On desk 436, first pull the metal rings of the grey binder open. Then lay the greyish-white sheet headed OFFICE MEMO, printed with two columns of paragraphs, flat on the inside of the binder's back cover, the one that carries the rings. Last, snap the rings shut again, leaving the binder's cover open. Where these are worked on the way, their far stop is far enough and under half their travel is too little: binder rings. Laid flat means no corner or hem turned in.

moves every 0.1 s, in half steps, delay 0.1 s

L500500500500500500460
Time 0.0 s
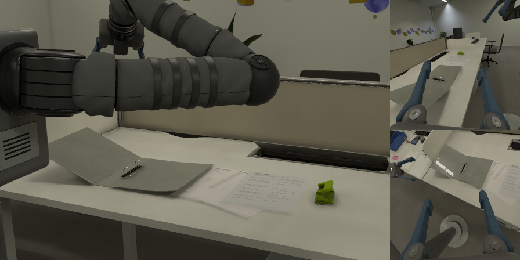C515 R449552581479574564598512517124e526543502 L367585640600507499498528404124e277606565

L510508505500500504460
L526518512501500513460
L549534522501498525500
L567546532503498536460
L580556537505498542460
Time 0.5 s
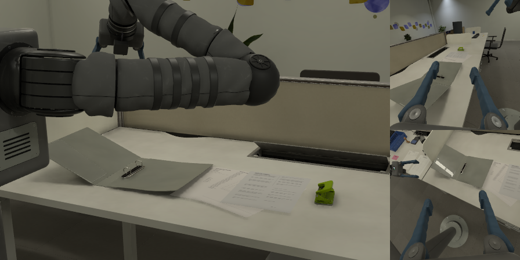C515 R449552581479574564598512517124e526543502 L373589643599516500495528404084e277604569

L585560542505498546460
L585560542505496546460e534466585
L584560540505496546481e548468585
L584560540505496546500e562470584
L585560542505496546500e573468587
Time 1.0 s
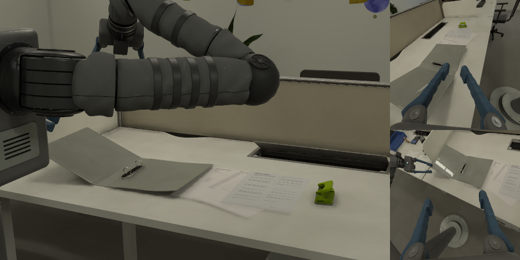C515 R449552581480574564598512517124e526543502 L392602651588548501486528405030e283597587

L585558542505496546500e585468584
L585558542505496546500e597468581
L584558540505496546500
L584558540505496546500
L584556540505496546500
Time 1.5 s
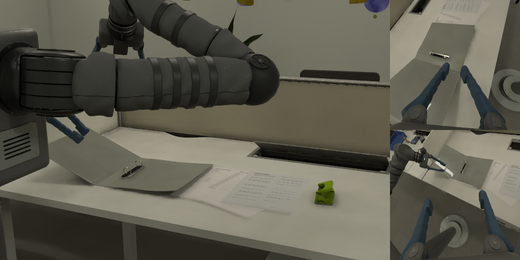C515 R449552581480574564598512517124e526543502 L410615660566575505478525406030e302590605

L584556540505496546500
L584556540505496546500
L584556540505498546500e653430541
L576552535506498543500e648424530
L564542531506498536500e637428516
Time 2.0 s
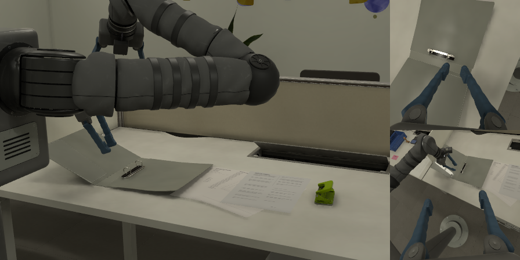C515 R449552581480574564598512517124e526543502 L429628669537593508472519406030e332579617

L547530523505498527500e610444502
L534520517504498518500e582460496
L521512511
L510506505501500506500
hold
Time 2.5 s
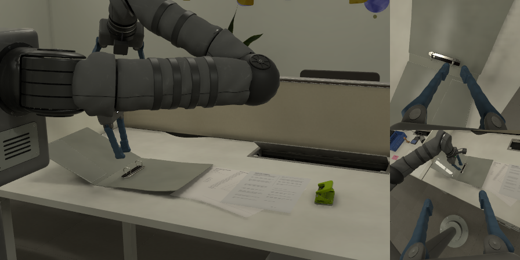C515 R449552581479574564598512517124e526543502 L438634673520597511470517406030e356567618

hold
hold
L500504500
L499514506
L496528512
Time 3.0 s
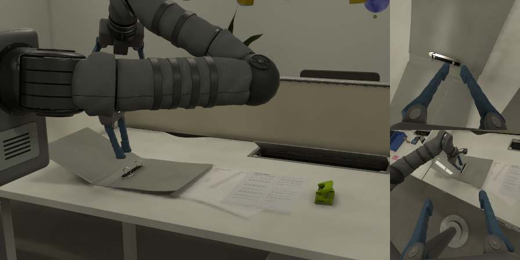C515 R449552581479574564598512517124e526543502 L438634674519598511469517406030e357566618

L493546519
L489560524502500499500
L489562524
L488554519
L490540511
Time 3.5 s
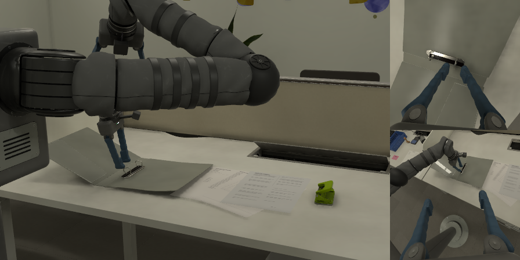C515 R449552581479574564598512517124e526543502 L436645678519597511469517406030e361569616

L493526507
hold
hold
hold
L500500500500498500470
hold
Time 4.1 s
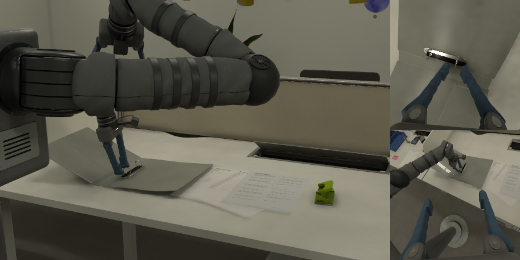C515 R449552581479574564598512517124e526543502 L435650679520597512469518406030e363571614

hold
hold
hold
hold
hold
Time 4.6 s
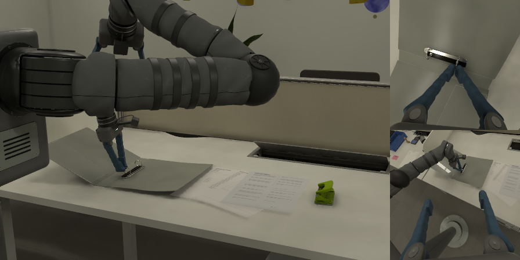C515 R449552581479574564598512517124e526543502 L435650679519597512470517406002e363571614

hold
L500502500
L498506501
L498510501
L496516500
L494520501
L489526502
L488530503
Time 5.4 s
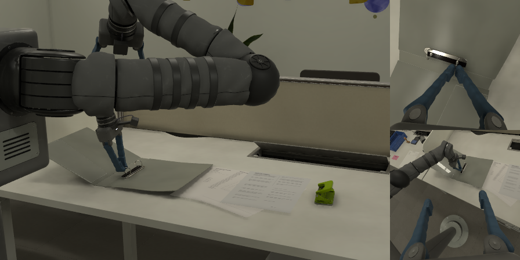C515 R448552581479574564598512517124e526543502 L435650679520597512470518406002e363571614

L488530503499500503500
hold
hold
hold
L496512498
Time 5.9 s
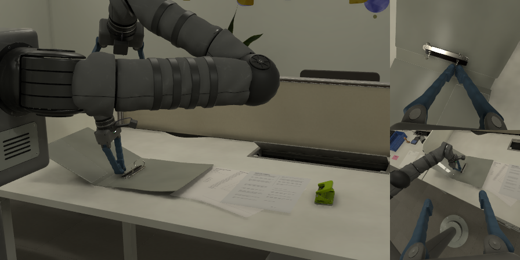C515 R448552581479574564598512517124e526543502 L434652680520597512470518406002e363572614

L493512500
L491512501
L489512502
hold
hold
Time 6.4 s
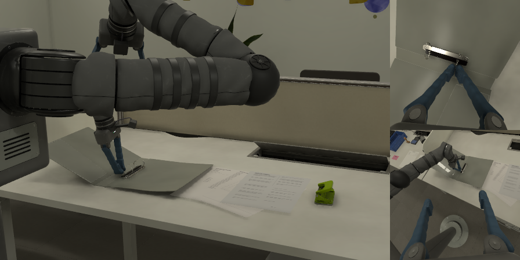C515 R449552581479574564598512517124e526543502 L433652680520597512470518406002e363572614

hold
R519516504497504499460 L497506499501500502524
R540534511496508498460 L497500499
R567558517494512499460 L499500498
R584572521492514498500 L499500498500500500500
R596582522492518498460
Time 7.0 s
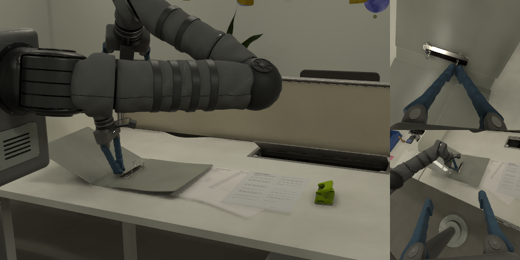C515 R454557583482575563598512514113e527546498 L433652680520597512470518406002e362572614

R598584521491518496460 L500494500
R599586523491518496460 L500472500
R599584523491518496473 L500444500500500500538
R599586523491518496500 L492418495
R598584521491520496500 L483408492500496500500
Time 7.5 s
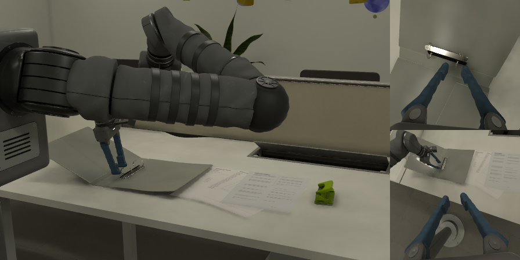C515 R476576588491580559599511500030e528552486 L433648680520597512470518406046e359571616

R598584521491520496500 L479422489498484497500e438484522
R598584521491518496500 L479448489497470492500e445500513
R599584523492518495500 L479468489496460490500
R599584523492518495500 L476474489498458489500
R596584522490518495500 L474478488498456489500e441500508
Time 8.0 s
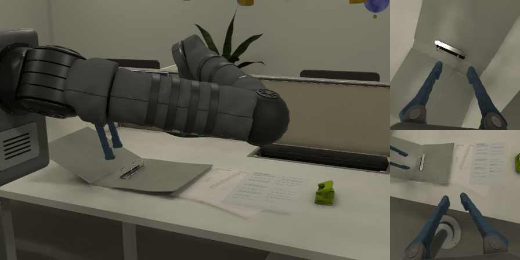C515 R498595593500584554599509486030e527557481 L429633678521597515485518403068e346568620

R596584522490518495500 L473480486497456488500
R596584522491520496500 L472482485497458488500
R599584523492520495500 L469482484497458488500e447502502
R597584524491520496500 L469482484498458489500e448494504
R594584526491518496500 L469482484496456490500e452492502
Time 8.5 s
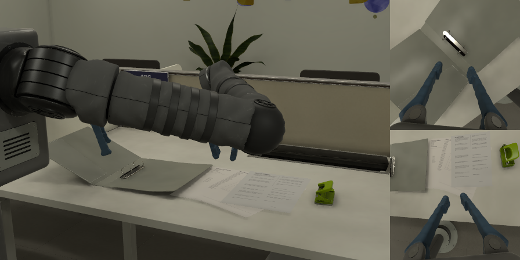C515 R520614597509588546596505471030e526563485 L423628675524595521519517403068e333569621

R585586527492516495500 L469482484496456490500e454490502
R575588529492516495500 L469482484498458489500e456490501
R557584531 L468484482498458489500e457490499
R542578533 L468484482498458489500e460488499
R528566530 L467484485498456489500e462484500
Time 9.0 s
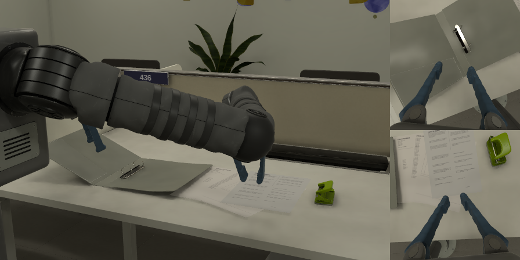C515 R538633603516591539592501460030e522569495 L416624671523593528551513415068e323567621

R516554525 L469482484498456489500e464486499
R508540521 L467482485498456489500e467484500
R504528514 L466482483498458489500e467482500
R501514509 L468482482497458488500e469482500
R500506504 L469484484496458490500e474482500
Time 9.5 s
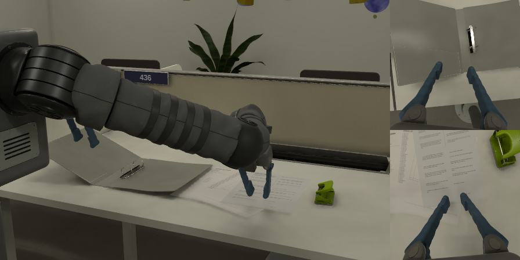C515 R542645608517591538592500460030e518575501 L408620668521591535577506437068e315564621

L473484486496464490500e479480501
L479490489499472494500e484482501
L487494494498482497500
L493496497499492498500
hold
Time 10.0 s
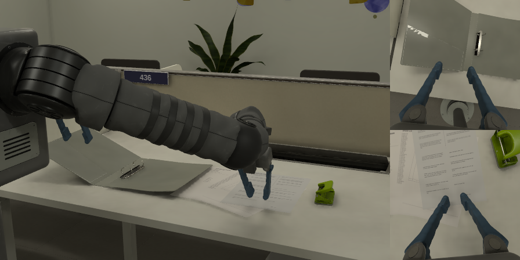C515 R542646609517591539591500460030e518575502 L403617665518591538591500458068e310560621

hold
hold
R501502502
R495510508
R491520512
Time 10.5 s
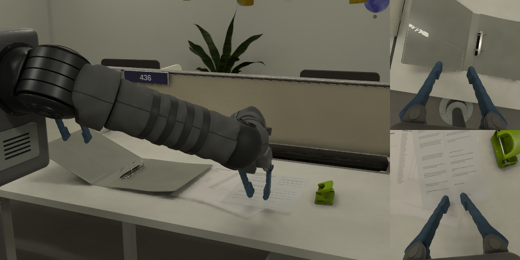C515 R542646609517591539591500460030e518575502 L403617665517591538591500459068e310560621

R490528514
R492530510
R496526505
R498520501
R500512500
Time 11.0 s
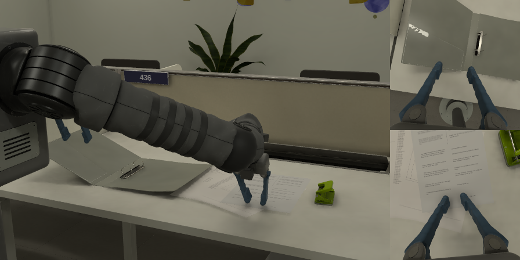C515 R541652611517591539591500460030e516578505 L403617665517591538591500459068e310560621

R500508500
R500508500
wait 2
R500506500500500500490
R500506500500500500490
R500506500500500500490
R502506499500500500490
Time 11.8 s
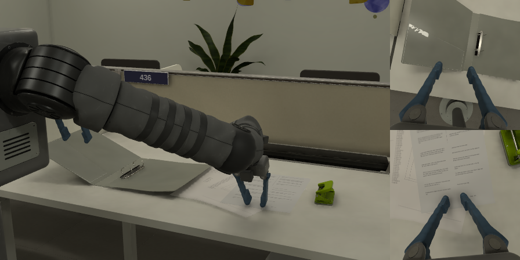C515 R541653611517591539592500460025e515578505 L403617665517591538591500459068e310560621

R502504499500500500490
R501506497500500500492
R501506497500500500494
hold
hold
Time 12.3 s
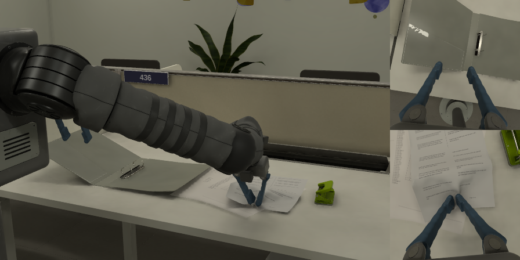C515 R541653611517590539592500460003e515579505 L403617665517591538591500459068e310560621

hold
hold
hold
hold
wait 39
R500488500
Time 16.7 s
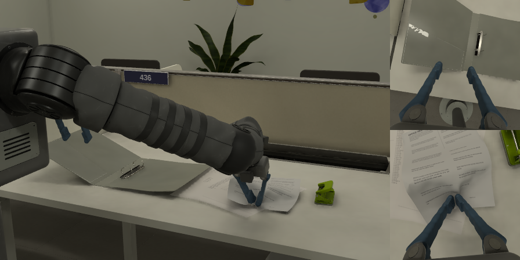C515 R541653611517590539592500460003e515579505 L403617665517591538591500459068e310560621

R500470500
R500444500498502501495
R500426500
R500412500
R500402500
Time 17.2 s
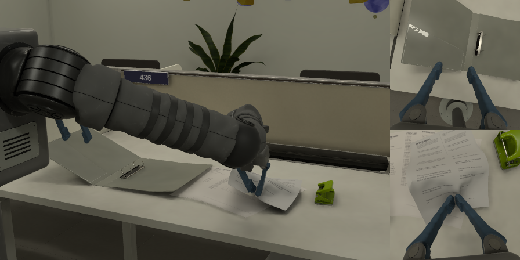C515 R541643611517591539591500459002e517575504 L403617665517591538591500459068e310560621

R500396500500498500500
R497394502
R487400506
R474408511
R465426515
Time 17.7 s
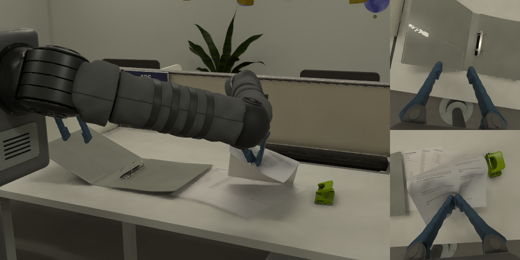C515 R539620612517590539592500460001e522565503 L403617665517591538591500459068e310560621

R464444513
R475470509
R489486505
hold
hold
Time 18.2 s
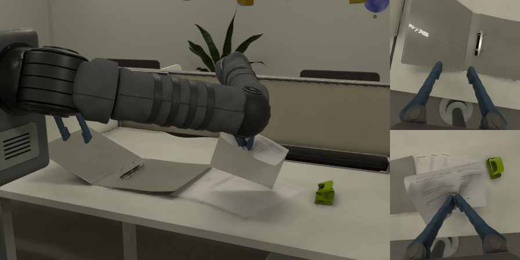C515 R534611614517591539592500460001e522560505 L403617665517591538591500459068e310560621

hold
hold
hold
hold
hold
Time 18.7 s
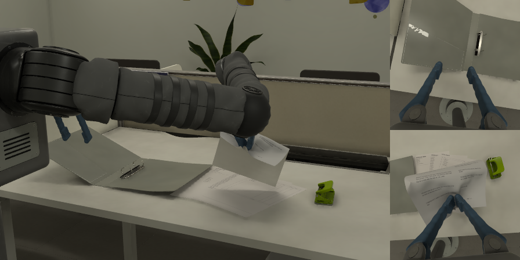C515 R534611614517591539592500460001e522560505 L403617665517591538591500459068e310560621

hold
hold
hold
hold
hold
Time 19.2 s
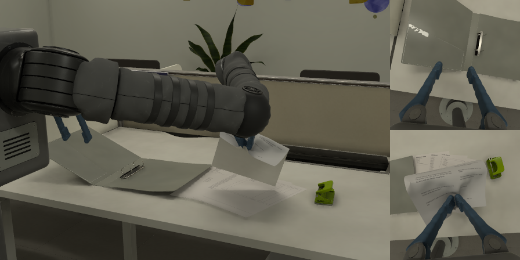C515 R534611614517591539592500460001e522560505 L403617665517591538591500459068e310560621

hold
hold
hold
hold
hold
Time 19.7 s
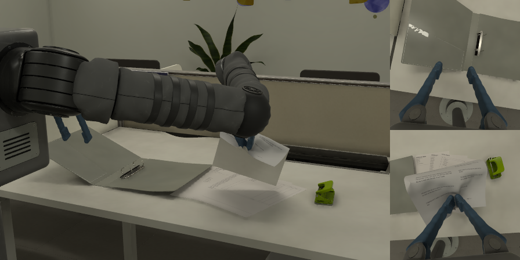C515 R534611614517591539592500460001e522560505 L403617665517591538591500459068e310560621

hold
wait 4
R486496516502502499500
R472492534503504498500
R450486557503506498500
R440482570505508497500
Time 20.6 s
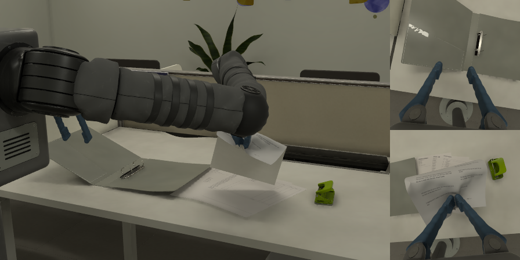C515 R531610617518590540591500458001e521560507 L403617665517591538591500459068e310560621

R432478580505508497500e469484578
R430480584506508494500e465476580
R430480584507508496500e463466580
R430482584507508496500e460462579
R431484583507510496500e454460578
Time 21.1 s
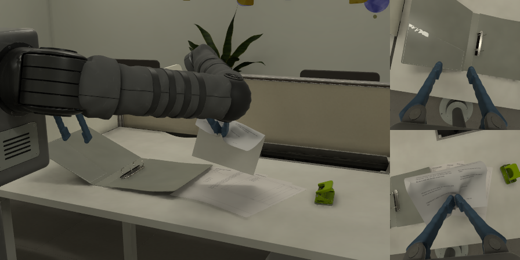C515 R516606635523588542588500453001e515556524 L403617665517591538591500459068e310560621

R431488583507508496500e448460579
R429494582507508496500e440468577
R429498582507508496500e431470578
R430502584505508497500e424482578
R430504584505506497500e413490576
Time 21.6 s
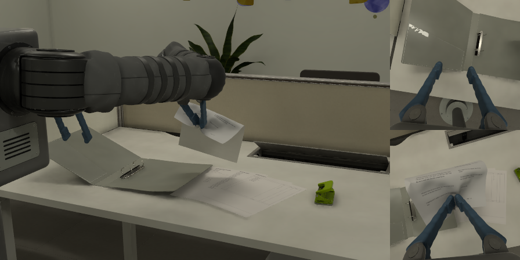C515 R501605654528585544585499447001e502548542 L403617665517591538591500459068e310560621

R430508584505506497500e404490574
R430508581507506496500e397492569
R438506574507506496500
R446506562505506497500
R460506546503504498500
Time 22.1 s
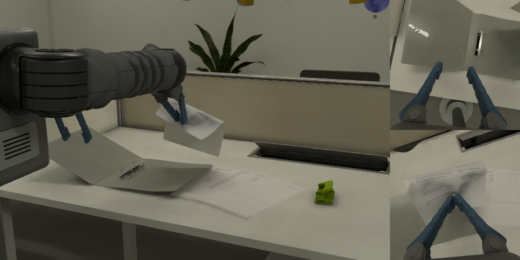C515 R486606672532583546582499443001e481546559 L403617665517591538591500459068e310560621

R471506532503502498500
R482504521
R490502514502502499500
hold
hold
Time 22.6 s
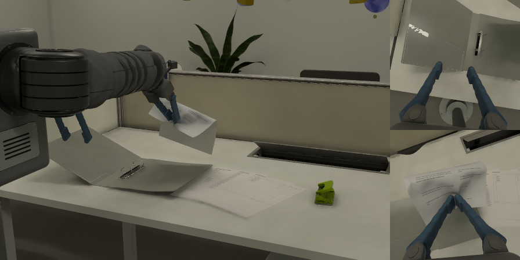C515 R481607678534582546581500441001e467547565 L403617665517591538591500459068e310560621

hold
hold
hold
hold
hold
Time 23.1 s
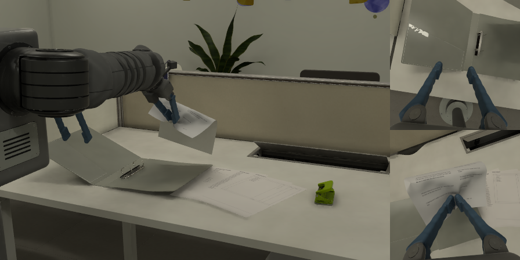C515 R481607678534582546581500441001e466547565 L403617665517591538591500459068e310560621

hold
hold
hold
hold
hold
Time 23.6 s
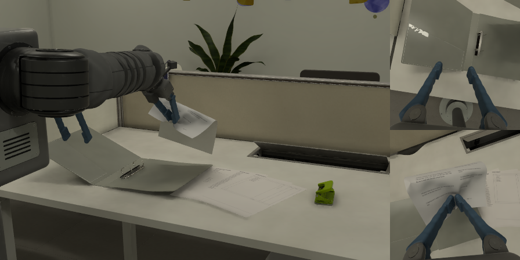C515 R481607678534582546581500441001e466547565 L403617665517591538591500459068e310560621

hold
hold
hold
hold
hold
R498512497
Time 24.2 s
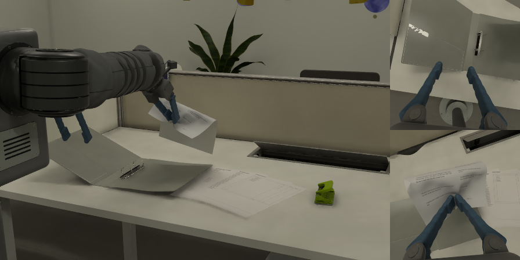C515 R481607678534582546581500441001e466547565 L403617665517591538591500459068e310560621

R496526490499500503500
R492544484498498504500
R491554478496498505500
R484560470495498503500
R481562462495500503500e533518484
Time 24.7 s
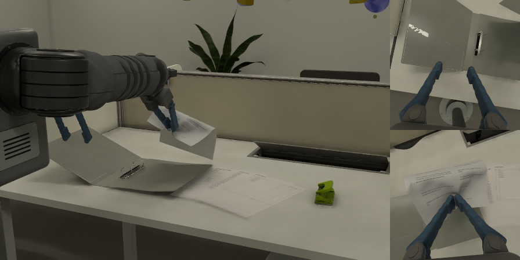C515 R479614675532583545581500442001e469550563 L403617665518591538591500459068e310560621

R477558455493500504500e538514481
R476558449494500506500e539514480
R472556447493500507500
R473556446493500504500
R473552449493500504500
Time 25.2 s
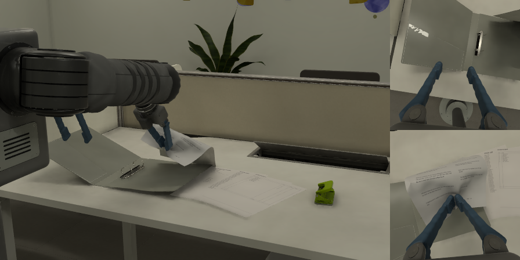C515 R474627665529586542581501442001e477554559 L403617665518591538591500459068e310560621

R473550449493500504500
R474550448492500505500
R472548447492500505500
R472546447492500505500
R472544447494500506500
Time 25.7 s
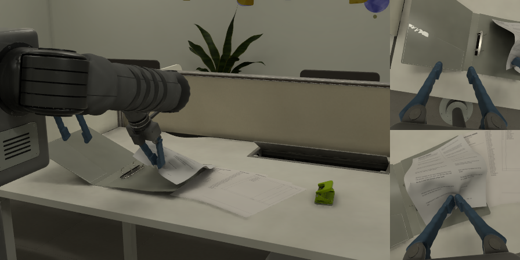C515 R468638653526589537581500442001e483559555 L403617665518591538591500459068e310560621

R474542450
R478536457497500502500
R482528467e508500495
R487520475e504492500
R492512484e504490500
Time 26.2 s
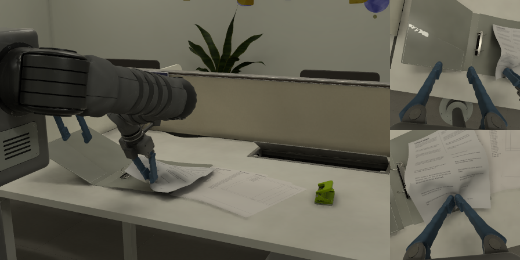C515 R463647644525590535581501442001e486562552 L403617665518591538591500459068e310560621

R494508490
R497504495
hold
hold
hold
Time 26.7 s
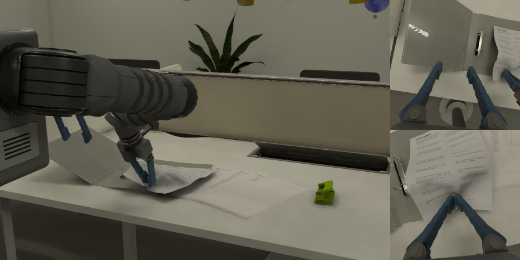C515 R462648642525590535581500442001e487561552 L403617665517591538591500459068e310560621

hold
hold
hold
R499502506497500502500
R499502510492498505500
R496504517486496508500
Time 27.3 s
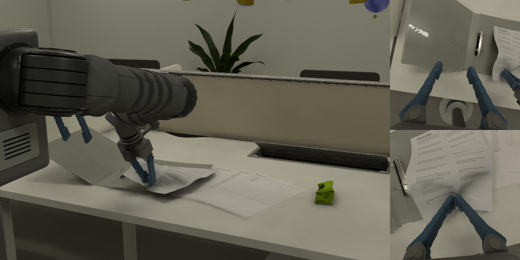C515 R462648642524591534581500442001e487561552 L403617665517591538591500459068e310560621

R498506520483494511500
R496508524481492512500
R496506524482494513500
R497506521484494512500
R498504515489496509500
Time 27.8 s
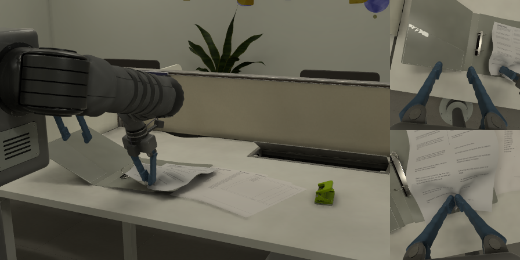C515 R461649647514596522584500445001e479562556 L403617665517591538591500459068e310560621

R499504510493496504500
R499502506497498502500
hold
hold
hold
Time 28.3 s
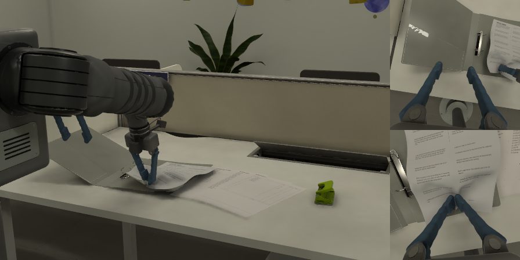C515 R460650649511598518585500447001e473562559 L403617665517591538591500459068e310560621

R499500503500496500500
R499502506500494500500
R499502510500490500500
R498502513500486500500
R497500514500484500500
R497502514500484500500
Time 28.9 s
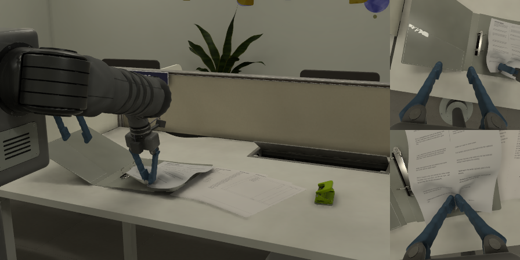C515 R460650650509598519588500453001e471563560 L403617665517591538591500459068e310560621

R497502511500488500500
R498502508500490500500
R499500506
R498500504500496500500
hold
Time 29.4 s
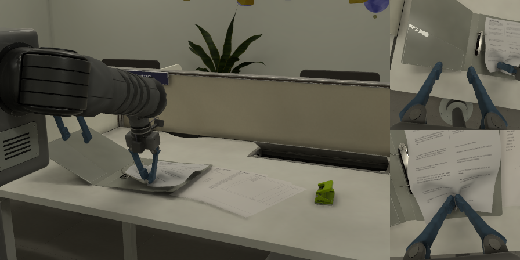C515 R460650652508598519592500460001e468563561 L403617665517591538591500459068e310560621

hold
hold
hold
hold
R503500501
R504500500
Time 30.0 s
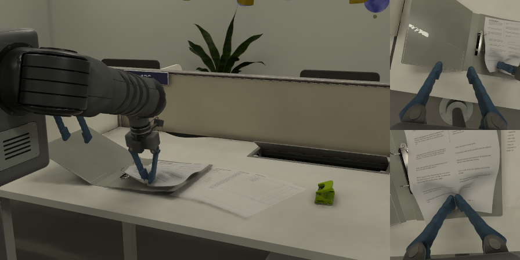C515 R460650653508598519592500461001e468563561 L403617665517591538591500459068e310560621

R507500500502502499500
R509500499
R507500500502504499500
R504500500
R501500502500502500539
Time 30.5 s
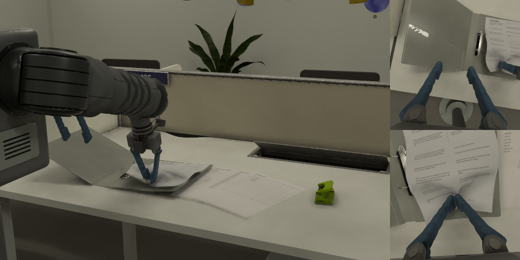C515 R461650652509598520591500459001e469563561 L403617665517591538591500459068e310560621

hold
R500500500
hold
hold
hold
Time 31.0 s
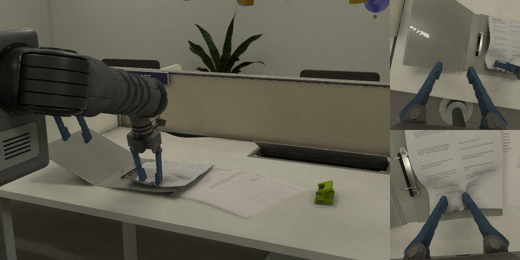C515 R461650653509598520591500459040e469563561 L403617665517591538591500459068e310560621

hold
hold
R497478495
R495454489
R497424480
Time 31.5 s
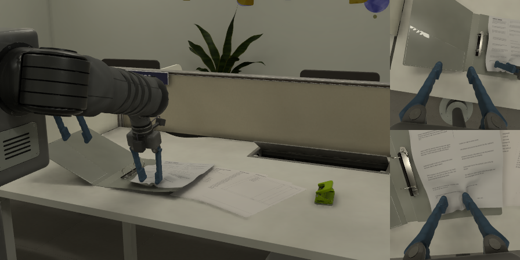C515 R461648652509598520591500459040e470562561 L403617665517591538591500459068e310560621

R504410469
R516410454503500498500
R533418439508498497500 L503502501
R548434425511498495500 L522512505
R559442416511500495500 L546526509e547498511
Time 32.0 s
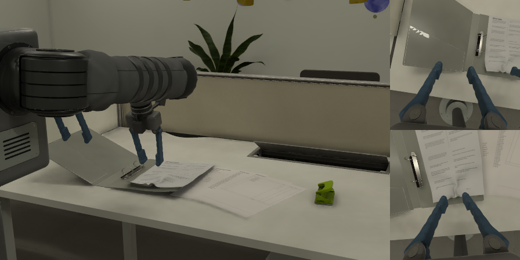C515 R464630643511597524591500459040e487551554 L403617665518591538591500459068e310560621

R563448412513500494500 L575542515e577500514
R566450409513500494500 L595552521e600498513
R566448409513500494500 L608558522e616508508
R564450413511500495500 L609558524e620504503
R555456426510500496500 L597552520e608508496
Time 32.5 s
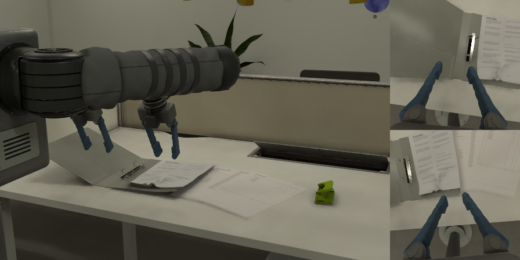C515 R478618624515593534591500459040e510542534 L421628669517591538591500459068e327561624

R543466440508500497500 L582542518
R527480464 L557530512
R513492483502500499500 L538522507
L520512506
L509506504
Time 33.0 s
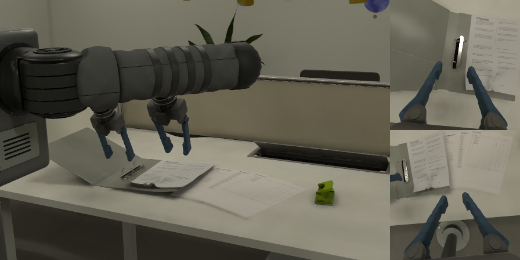C515 R485613614516591539591501460040e519539520 L436635672517591538591500459068e345563622

hold
hold
L502500499
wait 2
L520506495501500502460
L542512488501500502460e544496491
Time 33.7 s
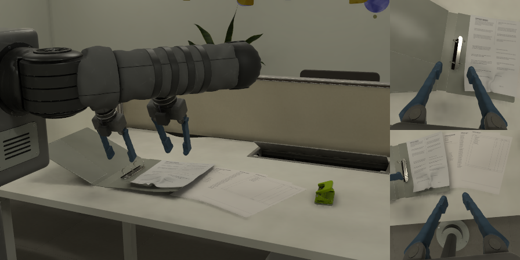C515 R485613614517591539591500460040e519539520 L437636672517591538591500459068e347563621

L567520479500500500460e570494484
L580524476
L573532478500500500460
L560540484500500500478
L540548492
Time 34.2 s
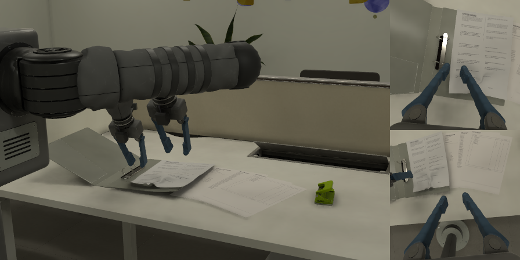C515 R485613614517591539591500460040e519539520 L451641667517591538591500459028e361564617

L526548496502500499500
L515544498
L509534499
L506522501
L504514500
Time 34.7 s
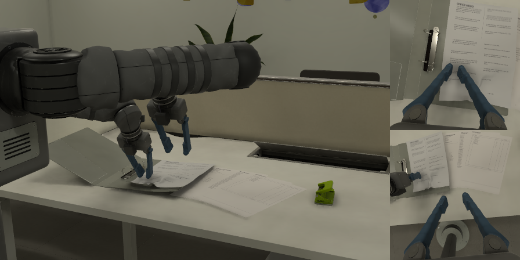C515 R485613614517591539591500460040e519539520 L456651667517591538591500459014e370569612

hold
L503504501
hold
hold
hold
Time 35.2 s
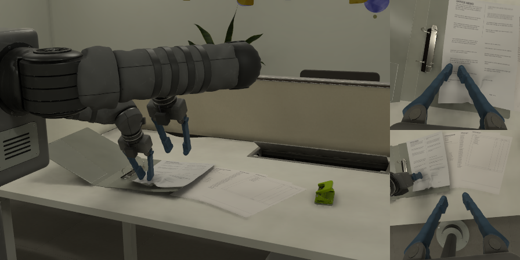C515 R485613614517591539591500460040e519539520 L457652667517591538591500459014e371570611

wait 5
L497502499
L494502499
L492502498
L489500497500502500500
L485500495
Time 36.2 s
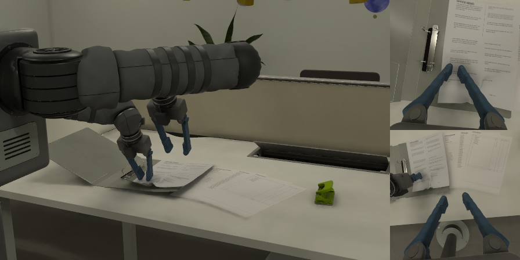C515 R485613614517591539591501460040e519539520 L456652667517591539591500459014e370570611

L484500493500504500500
L485502495
L488502496
L489500497
L492500498
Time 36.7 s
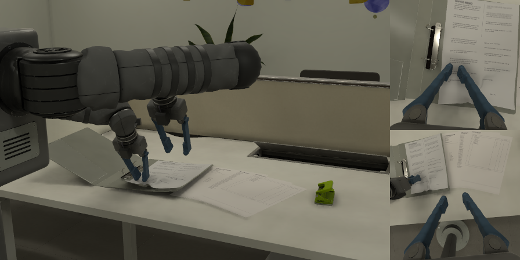C515 R485613614517591539591501460040e519539520 L453652665518591538590500457014e366571613

hold
hold
L500498500
L500482500
L498464501500502500540
L493442504500502500540
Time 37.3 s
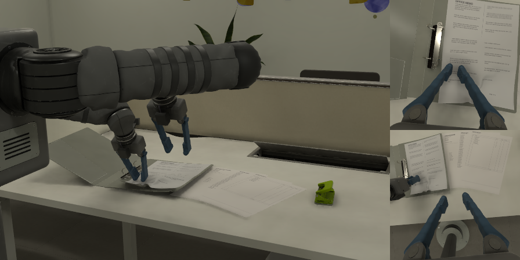C515 R485613614517591539591500460040e519539520 L452652665518591538590500457014e364570614

L482434509500500500540
L459444518500498500540
L436464530498496501522
L430482534
L440490528
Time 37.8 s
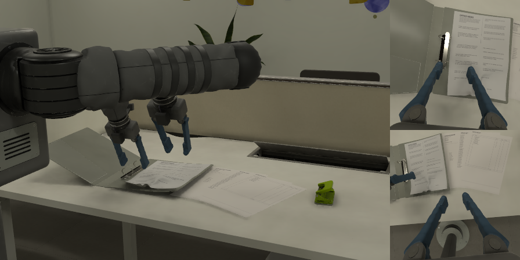C515 R485613614517591539591501460040e519539520 L446640668518590539591500458068e356563619

L461496517
L478498509
L492500505
hold
hold
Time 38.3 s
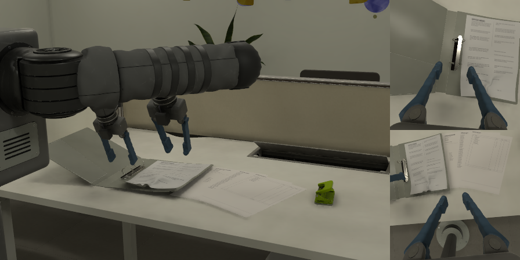C515 R485613614517591539591501460040e519539520 L437639672517591538591500458068e348562622

hold
L500512504
L504524510500498500500
L507540515
L510546520502498499500
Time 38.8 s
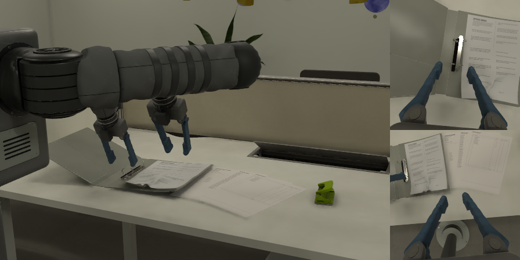C515 R485613614517591539591500460040e519539520 L437641673517591538591500459068e349563621

L509544518
L505536516
L504522510
L501512506
hold
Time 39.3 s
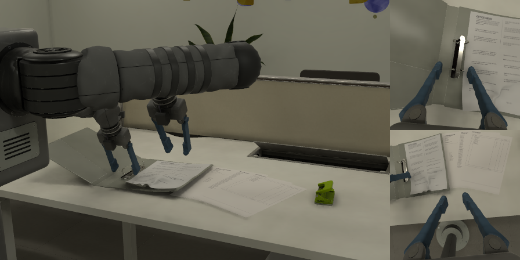C515 R485613614517591539591500460040e519539520 L439649677517591539591500459068e354568618

L503502501
hold
L500500500500500500460
L500500500500500500460
L500500500500500500460
hold
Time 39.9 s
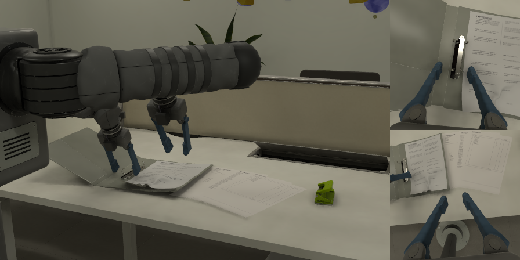C515 R485613614517591539591500460040e519539520 L439649677517591539591500459068e355568618

L500500500500500500466
hold
hold
hold
L500504500499500498497
hold
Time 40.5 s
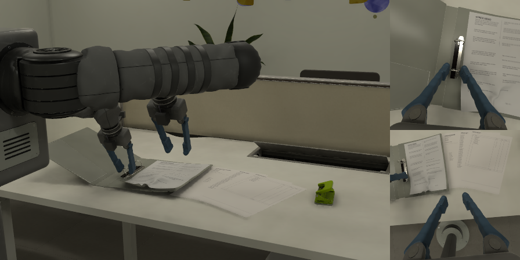C515 R485613614517591539591500460040e519539520 L439649677517590539591500459029e355568618

hold
hold
hold
hold
L500504500500500500526
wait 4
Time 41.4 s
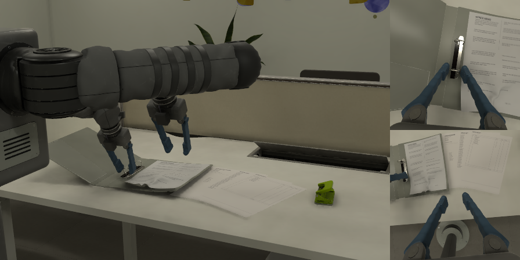C515 R485613614517591539591500460040e519539520 L439649677518590539591500459040e354569618

hold
L497488495
L495468489
L490440480
L486416471
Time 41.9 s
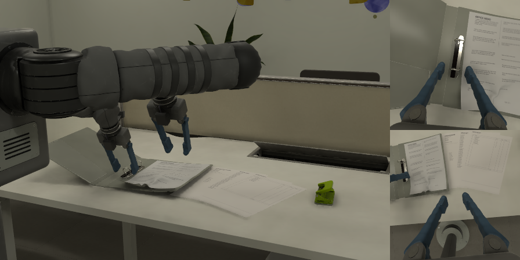C515 R485613614517591539591501460040e519539520 L439648676518590539591499459055e353568619

L483400466
L481394462
L483402466
L485418469
L491442478
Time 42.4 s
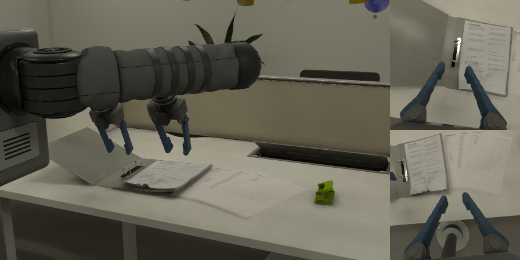C515 R485613614517591539591501460040e519539520 L435627669518590539591499459055e343556624

hold
hold
L500498500
hold
hold
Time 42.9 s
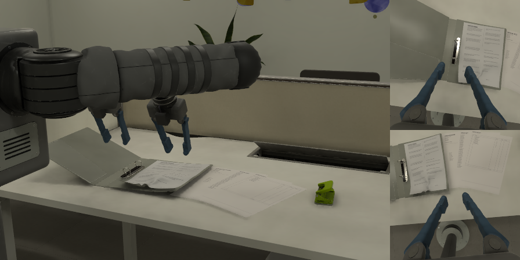C515 R485613614517591539591501460040e519539520 L434620666518590539591499459055e341551625

hold
hold
hold
hold
hold
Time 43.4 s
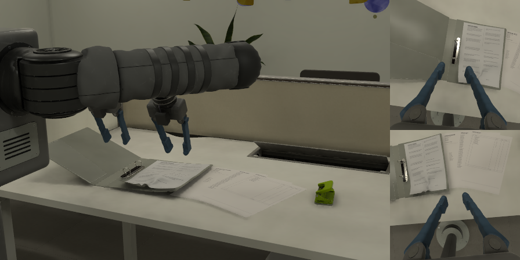C515 R485613614517591539591500460040e519539520 L434619666518590539591499459055e341551625

hold
hold
hold
hold
hold
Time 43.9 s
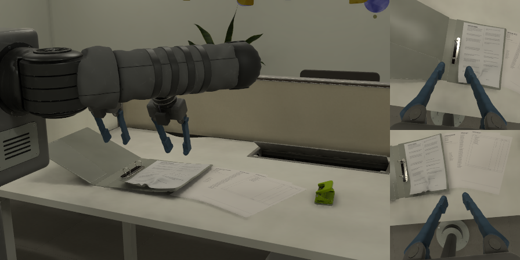C515 R485613614517591539591500460040e519539520 L434619666518590539591499459055e341551625

done
